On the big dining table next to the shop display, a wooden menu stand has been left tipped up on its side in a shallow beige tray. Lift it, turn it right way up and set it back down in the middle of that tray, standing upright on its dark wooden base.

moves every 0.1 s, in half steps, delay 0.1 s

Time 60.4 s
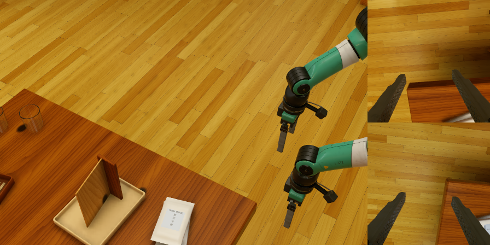C547 R576768482500600500448500414080e619664488 L575785425500600500448500414080e614679409

hold
B504500496
B514499485
B528498470
B542497456
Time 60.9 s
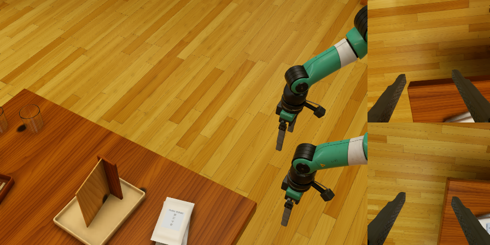C547 R572768489500600500444500417080e616664492 L568785433500600500444500417080e608679413

B553496444
B561495435
B566494430
B567494429
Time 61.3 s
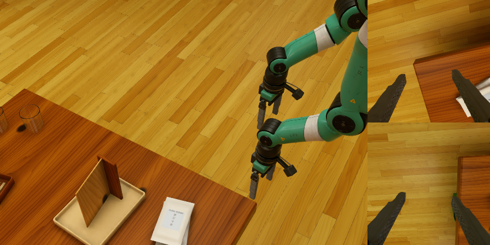C547 R560768516500600500430500429080e605664509 L546785461500600500430500429080e583679433

B564494432
B558495438
B549496448
B537498461
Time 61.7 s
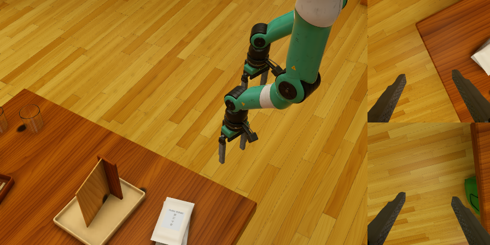C547 R554768540500600500420500440080e596664529 L531785488500600500420500440080e561679458

B522499476
hold
hold
hold
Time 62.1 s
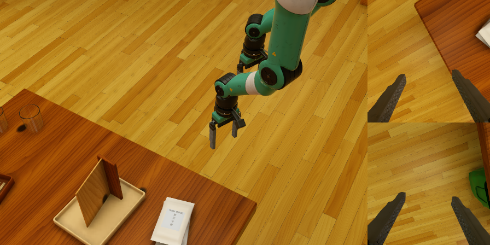C547 R553768546500600500417500444080e595664534 L529785495500600500417500444080e557679464

hold
hold
hold
R500502500 L500502500
R500508500e500508500 L500508500e500508500
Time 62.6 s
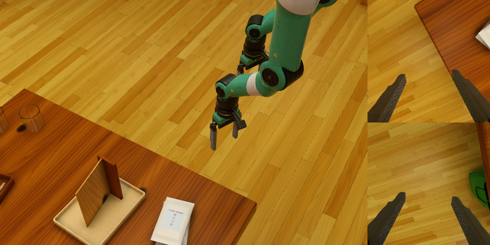C547 R553768546500600500417500444080e595664534 L529785495500600500417500444080e557679464

R500520500e501522499 L500520500e500522500
R500536500e503540500 L500536500e500538500
R500552500e480530506 L500550500e497548503
R499564501e470526510 L500562500e492552508
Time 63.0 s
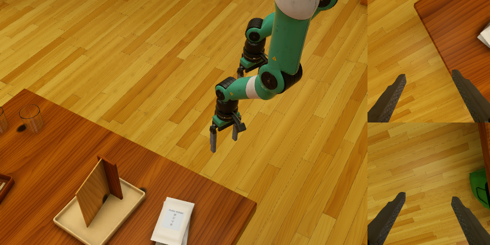C547 R553775546500600500417500444080e594669534 L529792495500600500417500444080e557684464

R497562500e476534507 L499562501e493554507
R499560501e492548503 L500560500e496554504
R497560500e500556500 L500558500e497554503
R499558501e500554500 L500556500e500554500
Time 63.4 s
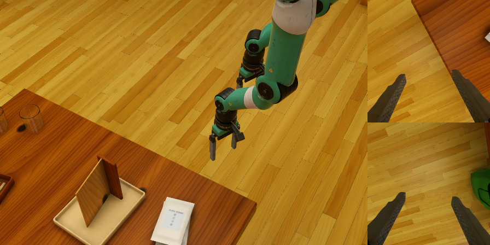C547 R553786546499600500417499444080e591676535 L529803495500600500417500444080e556694465

R500558500e501556499 L500556500e499554501
R499556499e500554500 L500552500e501554499
R497558500e501556499 L500556500e499554501
R497556500e500554500 L500554500e500554500
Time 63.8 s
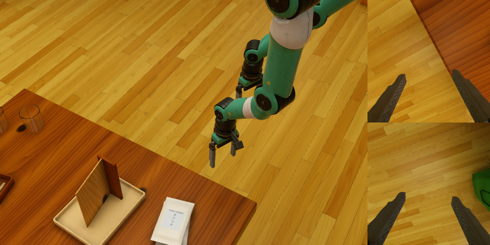C547 R553795546499600500417500444080e591686535 L529811495500600500417500444080e556704465

R499558501e500556500 L500556500e499554501
R499556501e500554500 L500554500e500554500
R499552501e507560499 L500550500e504554496
R499538501e531576492 L500538500e508548492
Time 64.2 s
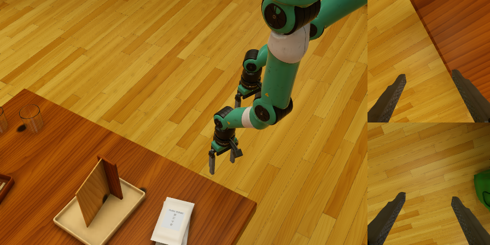C547 R553804546500600500417500444080e591696535 L529821495500600500417500444080e556714465

R500524500e531556492 L500522500e507532493
hold
R500502500
hold
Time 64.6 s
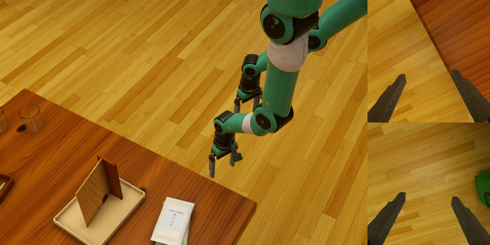C547 R553807546500600500417500444080e595703534 L528824495500600500417500444080e557718464

hold
L500500500
L492498503506494503500
L480492506510486507500
L459484510523472514500
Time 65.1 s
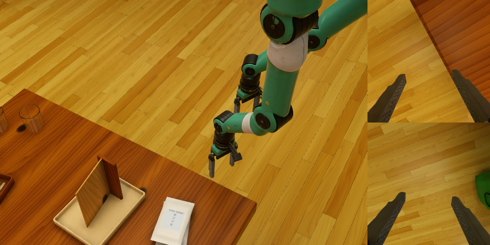C547 R553807546500600500417500444080e595703534 L528824495499600502418500442080e558718463

L438474514530458521500
L422466513538446527500
L412460511544440530500
L409456508545438531500
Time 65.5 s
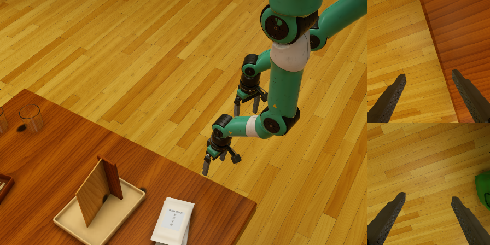C547 R553807546500600500417500444080e595703534 L517819498484597518436504424080e564718460

L409454503547436530500
L411450499547436530500
L409446494547434530500
L410440489545434531500
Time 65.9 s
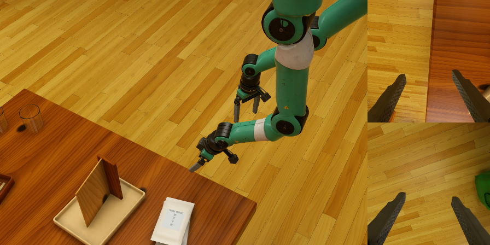C547 R553807546500600500417500444080e595703534 L501811498458585533467520408080e569717460

L410436483547436530500
L410432477545436528500
L410432472545436528500
L410428469547436527500
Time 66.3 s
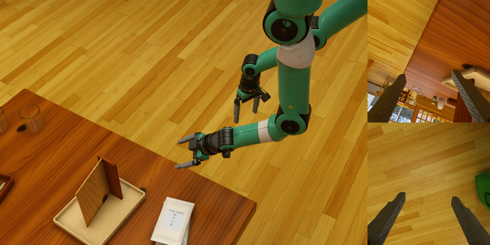C547 R553807546500600500417500444080e595703534 L485799495432566532499543410080e569717461

L411428467547438527500
L411424462547438527500
L414424459547438527500
L415424457547436524500
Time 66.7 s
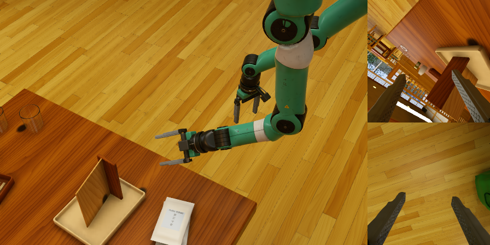C547 R553807546500600500417500444080e595703534 L469786489413545518521568430080e565718462

L417424456547436524500
L419424456547436524500
L422422456547436524500
L426422458547436524500
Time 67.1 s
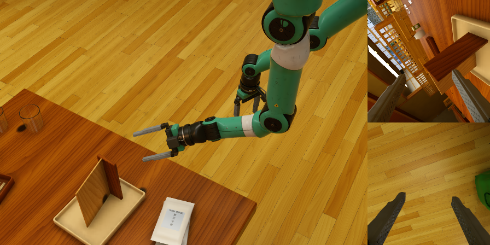C547 R553807546500600500417500444080e595703534 L455773481405530493531588464080e556718465

L428420459547436521500
L431420459547436521500
L435418460547436521500
L438418460547436521500
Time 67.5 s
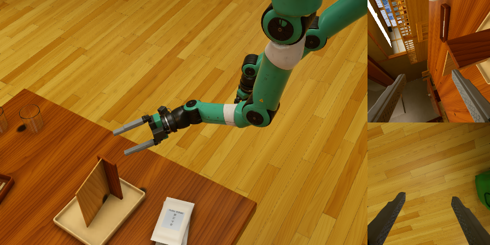C547 R553807546500600500417500444080e595703534 L441757473411524460523597507080e544717472

L442416462548436520500
L445414462548436517500
L449412463548436517500
L452412463549436516500
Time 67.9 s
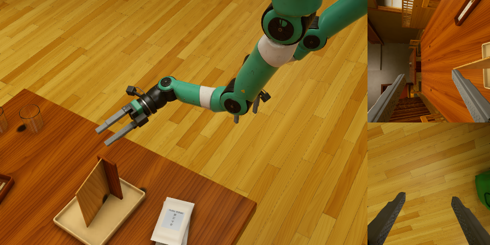C547 R553807546500600500417500444080e595703534 L432744467426529439506593537080e528711480

L455410463551438517500
L459410465552440516500
L463408466552440516500
L469406466552440516500
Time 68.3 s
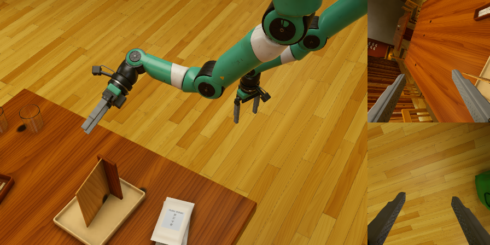C547 R553807546500600500417500444080e595703534 L424728460449544427478576561080e509699484

L472404466552440516500
L475402466552442516500
L479400467554444514500
L483398469555446516500
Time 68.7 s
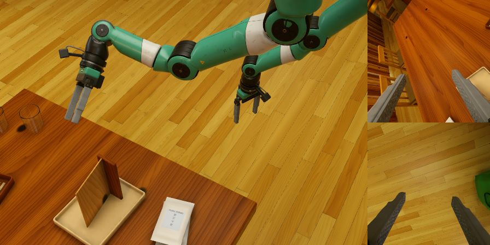C547 R553807546500600500417500444080e595703534 L418709454472567431444547568080e492680483

L486398469555446516500
L487396470555446518500
L492396472554448517500
L496406476548454517500
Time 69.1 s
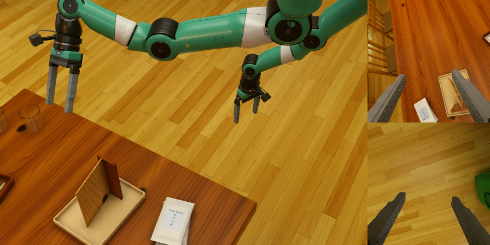C547 R553807546500600500417500444080e595703534 L416693449483583447422522559080e482657474

L499420479542460514500
L500442486531472511500
L501460490521482507500
L501480496
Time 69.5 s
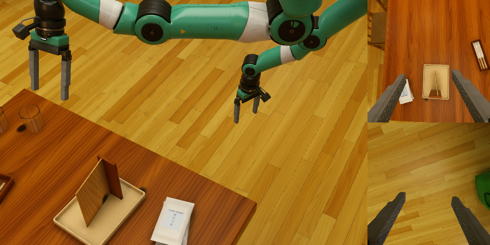C547 R553807546500600500417500444080e595703534 L416680445486593465409502542080e480643466

L501492499504496501500
hold
hold
hold
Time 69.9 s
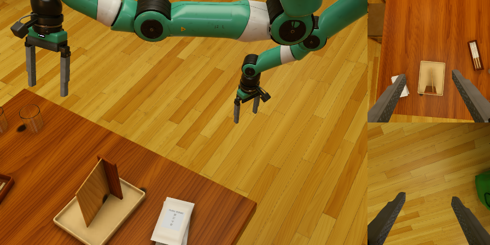C547 R553807546500600500417500444080e595703534 L416678445486593467408500540080e480642466

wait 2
R500504500e501504499 L500504500
R500510500e501510499 L500510500
R500518500e501520499 L500518500e500514500
R500526500e500528500 L500526500e500522500
R500534500e500536500 L500534500e500530500
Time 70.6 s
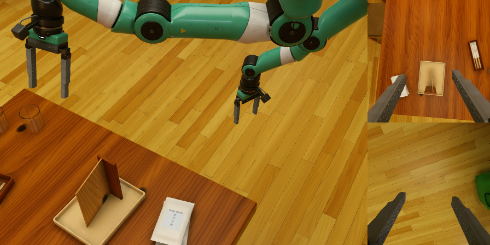C547 R553810546500600500417500444080e595706534 L416681445486593467408500540080e480645466

R500542500e500542500 L500542500e500540500
R500550500e492540503 L500548500e500548500
R500556500e473528507 L500556500e500554500
R499564499e473528507 L500562500e500562500
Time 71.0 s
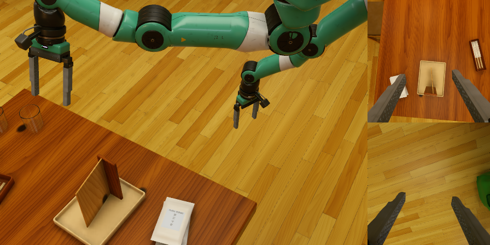C547 R553819546500600500417500444080e593712534 L416689445486593467408500540080e480653466

R497560500e482538504 L500562500e500560500
R499558499e496550501 L501558499e500558500
R499556501e500554500 L501556499e500554500
R499558501e501556501 L500556500e500556500
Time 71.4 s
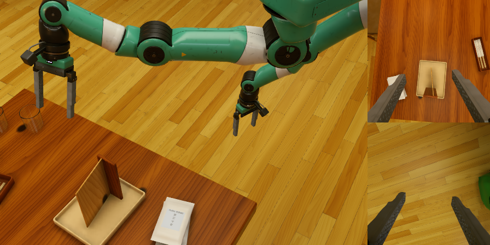C547 R553828546500600500417500444080e591720535 L416699445486593467408500540080e480664466

R499558501e500556500 L500556500e500554500
R499560501e501556499 L500558500e500556500
R497558500e501556499 L500556500e500556500
R497558500e501556499 L500556500e500556500
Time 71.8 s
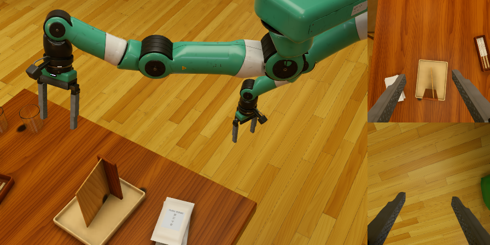C547 R553838546499600500417500444080e591730535 L416709445486593467408500540080e480674466

R500558500e500556500 L500556500e500556500
R500560500e500556500 L500556500e500556500
R499556501e500554500 L500554500e500552500
R497556500e500554500 L500554500e500554500
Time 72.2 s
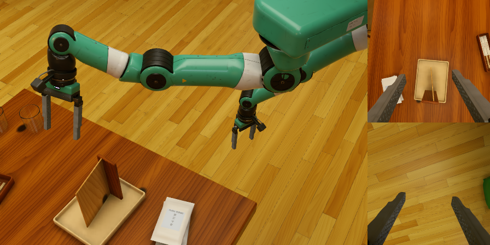C547 R553849546499600500417500444080e591740535 L416720445486593467408500540080e480684466

R497556500e500554500 L500556500e500554500
R497558500e501556499 L500558500e500556500
R500560500e503556500 L500558500e500556500
R499560501e503556500 L500558500e500556500
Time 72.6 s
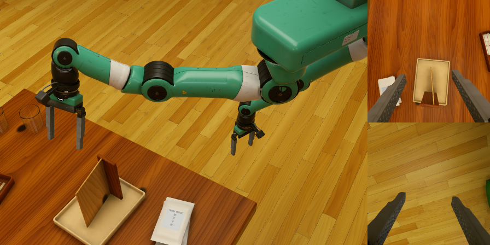C547 R553858546499600500417500444080e591750535 L416729445486593467408500540080e480694466

R499560501e501556499 L500556500e500556500
R499558501e500556500 L500556500e500556500
R499558501e500554500 L500556500e500556500
R497558500e500554500 L500556500e500556500
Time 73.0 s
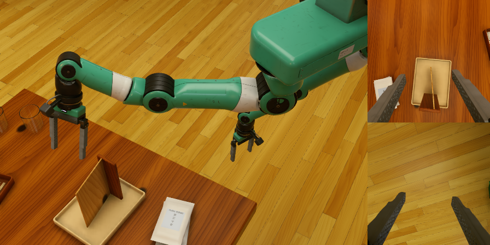C547 R553868546499600500417500444080e591760535 L416739445486593467408500540080e480704466

R497556500e500554500 L500554500e500554500
R499558499e501556499 L500556500e500556500
R499556501e500554500 L500554500e500554500
R500556500e500554500 L500556500e500554500
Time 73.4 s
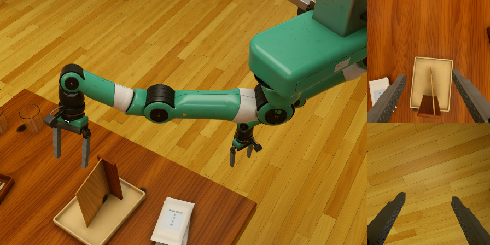C547 R553879546499600500417500444080e591770535 L416750445486593467408500540080e480714466

R499558501e500554500 L500556500e500556500
R497560500e501556499 L500558500e500558500
R497558500e501556499 L501556499e500556500
R500558500e501556499 L503556500e500554500
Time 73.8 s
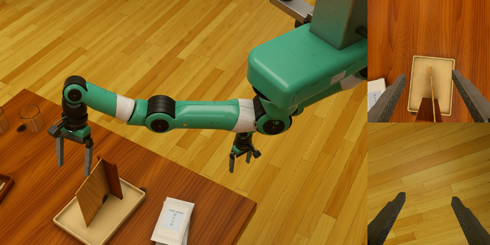C547 R553889546499600500417500444080e591780535 L416760445486593467408500540080e480724466

R500556500e500556500 L500554500e500554500
R499554501e503556500 L500552500e500552500
R499548501e518570496 L500546500e500546500
R499540501e531576492 L500540500e500538500
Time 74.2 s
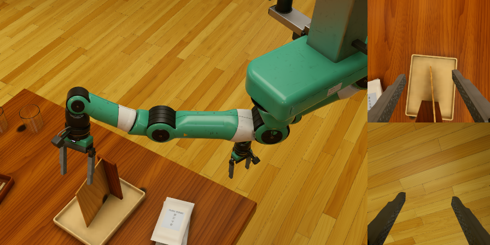C547 R553898546500600500417500444080e591791535 L416769445486593467408500540080e480733466

R501532499e525560492 L500532500e500530500
R501522499e511534497 L500524500
R500514500e500514500 L500514500
Re500506500
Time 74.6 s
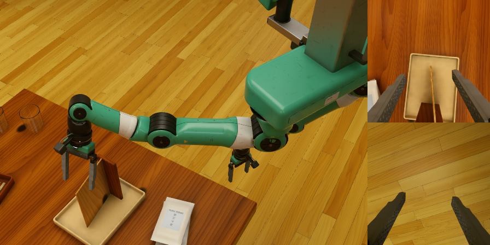C547 R553903546500600500417500444080e595799534 L416774445486593467408500540080e480738466

hold
hold
L499512499
L497526497500500500482
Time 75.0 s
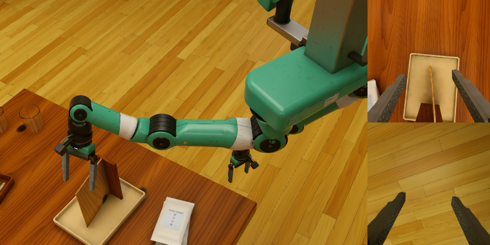C547 R553903546500600500417500444080e595799534 L416775445486593467408500540080e480738466

L496548496
L496566493501502499462
L494576492
L494578492501502499471
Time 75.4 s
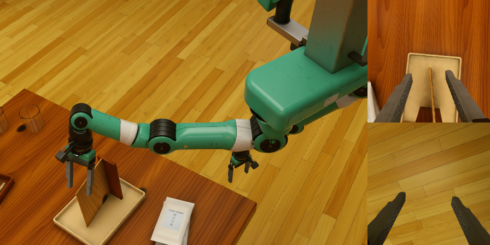C547 R553903546500600500417500444080e595799534 L415784444486594468408500540043e480745465

L494568494
L496558496500500500495
L497540497
L499526496
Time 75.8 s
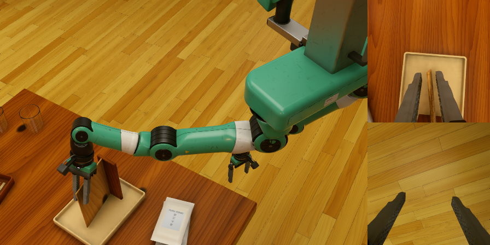C547 R553903546500600500417500444080e595799534 L415795443486594468409501540024e481750464

L499512499
hold
L500502500
L500500500500500500476
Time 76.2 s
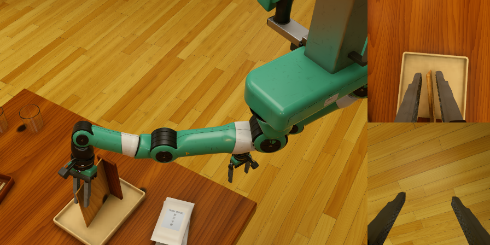C547 R553903546500600500417500444080e595799534 L415797443486594468409500540024e481751464

hold
hold
hold
hold
hold
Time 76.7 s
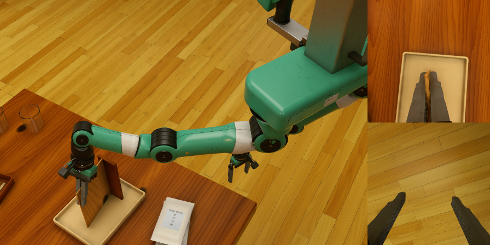C547 R553903546500600500417500444080e595799534 L415797443486594468408500540004e481751464

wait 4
L501500499
hold
hold
hold
L500488500
L500474500
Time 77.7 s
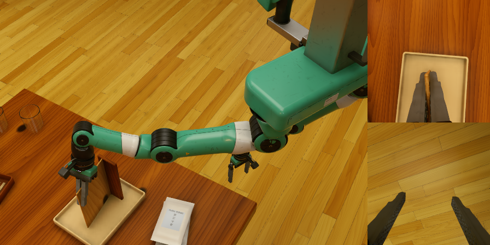C547 R553903546500600500417500444080e595799534 L415797443486594468408500540004e481751464

L500454500
L500446500
L500448500
L500464500
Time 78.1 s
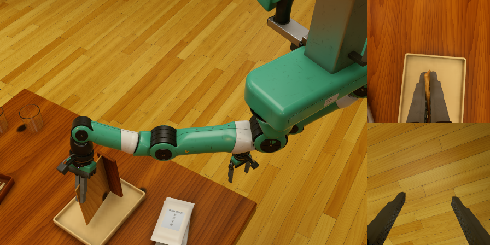C547 R553903546500600500417500444080e595799534 L415788442486593467409500540004e480746464

L500480500
hold
hold
L501498501
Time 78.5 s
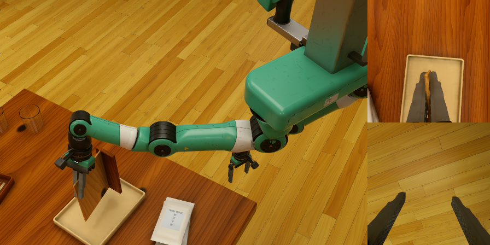C547 R553903546500600500417500444080e595799534 L415786442486593467408500540004e480744464

hold
hold
L500496503499500501500
L501490504494500503500
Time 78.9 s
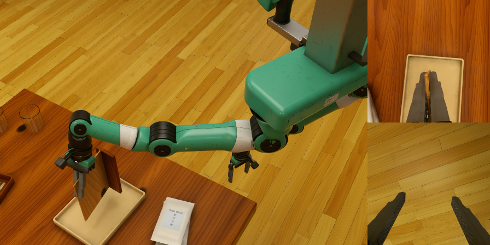C547 R553903546500600500417500444080e595799534 L415786442486593467408500540004e480745464

L504482507486500508500
L507472510476500513500
L511464514466498520500
R500500500 L513458518458498525500
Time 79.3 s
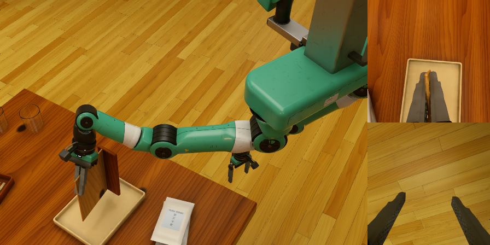C547 R553903546500600500417500444080e595799534 L415781444478587455409498541004e482754469

L514456523453498530500
L516460524452498531500
L517466523452498531500
L517472523450498532500
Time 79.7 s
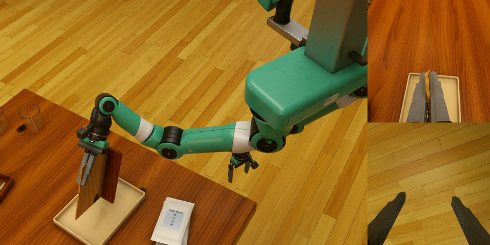C547 R553903546500600500417500444080e595799534 L418774448464565433409493541004e488768480

L517480525450498532500
L518490527450498532500
L518500530452498531500
L520510528452500531500
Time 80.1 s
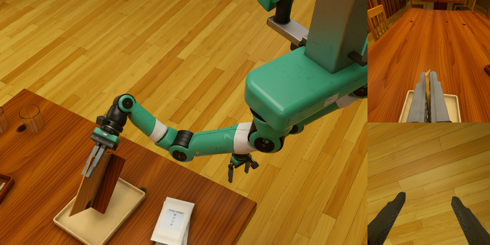C547 R553903546500600500417500444080e595799534 L422772453454528416411487544004e498782487

L518520530450502532500
L520528531450502532500
L520536534452502531500
L520538534453502530500
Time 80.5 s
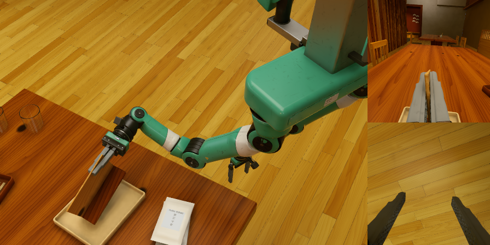C547 R553903546500600500417500444080e595799534 L425776458451496413414484549004e508792488

L517538528460502525500
L514534525467504521500
L510524518479502516500
L507516513486502511500
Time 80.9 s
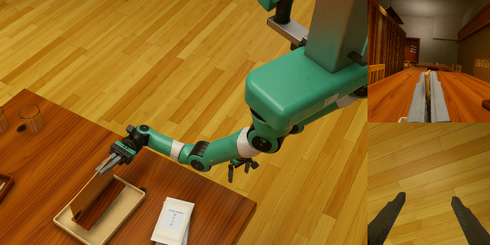C547 R553903546500600500417500444080e595799534 L428783463452469418418483554004e511795488

L503506506492500506500
hold
hold
hold
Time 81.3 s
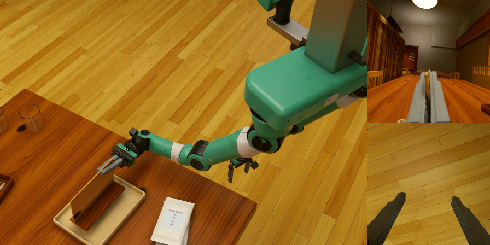C547 R553903546500600500417500444080e595799534 L428784463452467419418483555004e510794489

hold
hold
L500498497
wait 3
L500504500
L499510499
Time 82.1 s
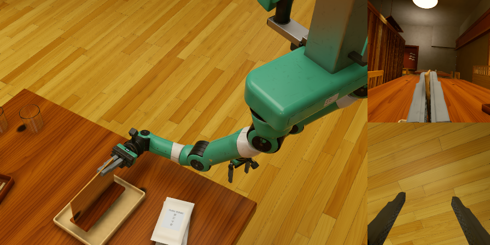C547 R553903546500600500417500444080e595799534 L428784463452467419418483555004e510794489

L497520500500500503500
L497524500
L497528500
L499526499499500501500
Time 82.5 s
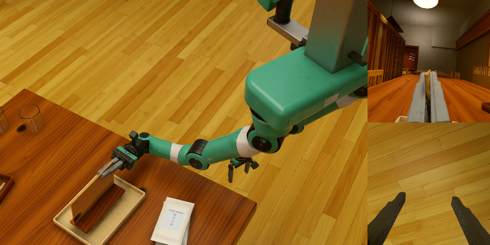C547 R553903546500600500417500444080e595799534 L428789463453466419418482555004e509793489

L501524499
L501520499
L500514500
L499508501
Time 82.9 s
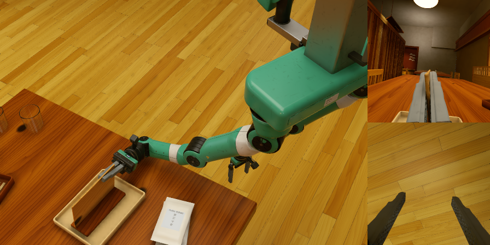C547 R553903546500600500417500444080e595799534 L428792463453466419418482555004e507790490

hold
hold
L499500499
L499500499499502501500
hold
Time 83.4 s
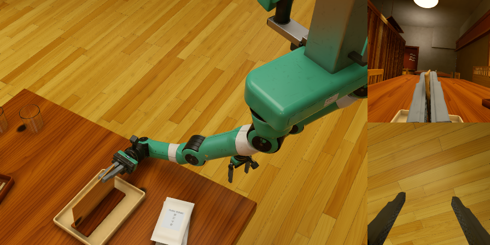C547 R553903546500600500417500444080e595799534 L428792463453466419418482555004e506790490

L500500500
L501500499499500501516
hold
hold
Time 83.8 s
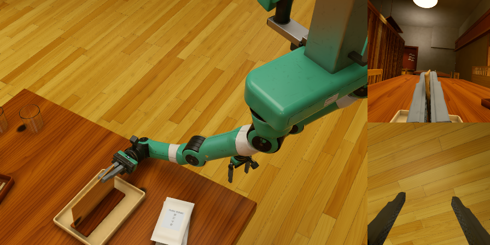C547 R553903546500600500417500444080e595799534 L428793463452466419419483555009e506790490

hold
L501498501499500501520
L506492506
L511482511500500500526
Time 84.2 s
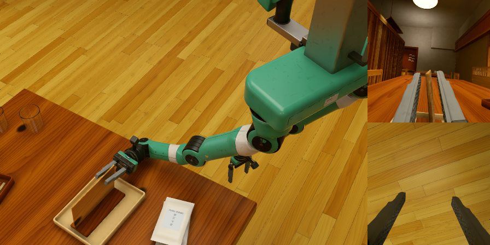C547 R553903546500600500417500444080e595799534 L428792463453465419419482556040e506790490

L521464521
L534446531500500500526
L544430538
L548424542
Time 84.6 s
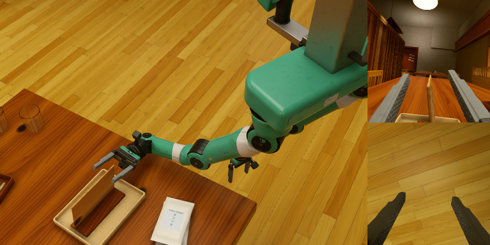C547 R553903546500600500417500444080e595799534 L432786467452465419419482556080e514796490

L548424542
L542430540
L534444531
L523462520
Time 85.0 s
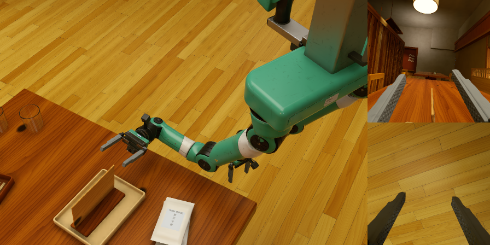C547 R553903546500600500417500444080e595799534 L440773474452465419419482556080e519799492

L513480510
hold
hold
hold
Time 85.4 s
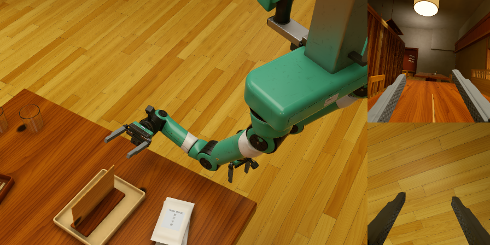C547 R553903546500600500417500444080e595799534 L442769476452465419419482556080e519799493

hold
hold
hold
hold
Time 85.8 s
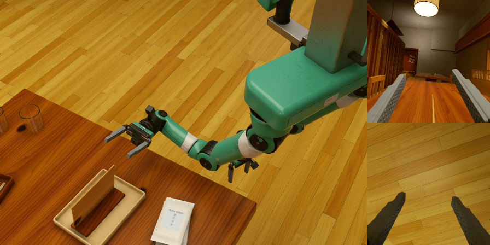C547 R553903546500600500417500444080e595799534 L442769476453465419419482556080e519799492

hold
hold
hold
hold
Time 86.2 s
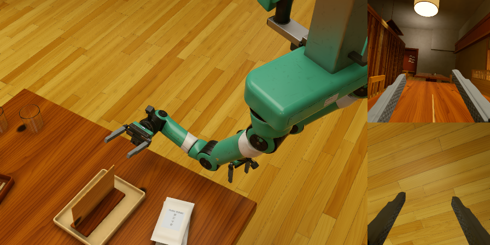C547 R553903546500600500417500444080e595799534 L442769476453465419419482556080e519799493

done
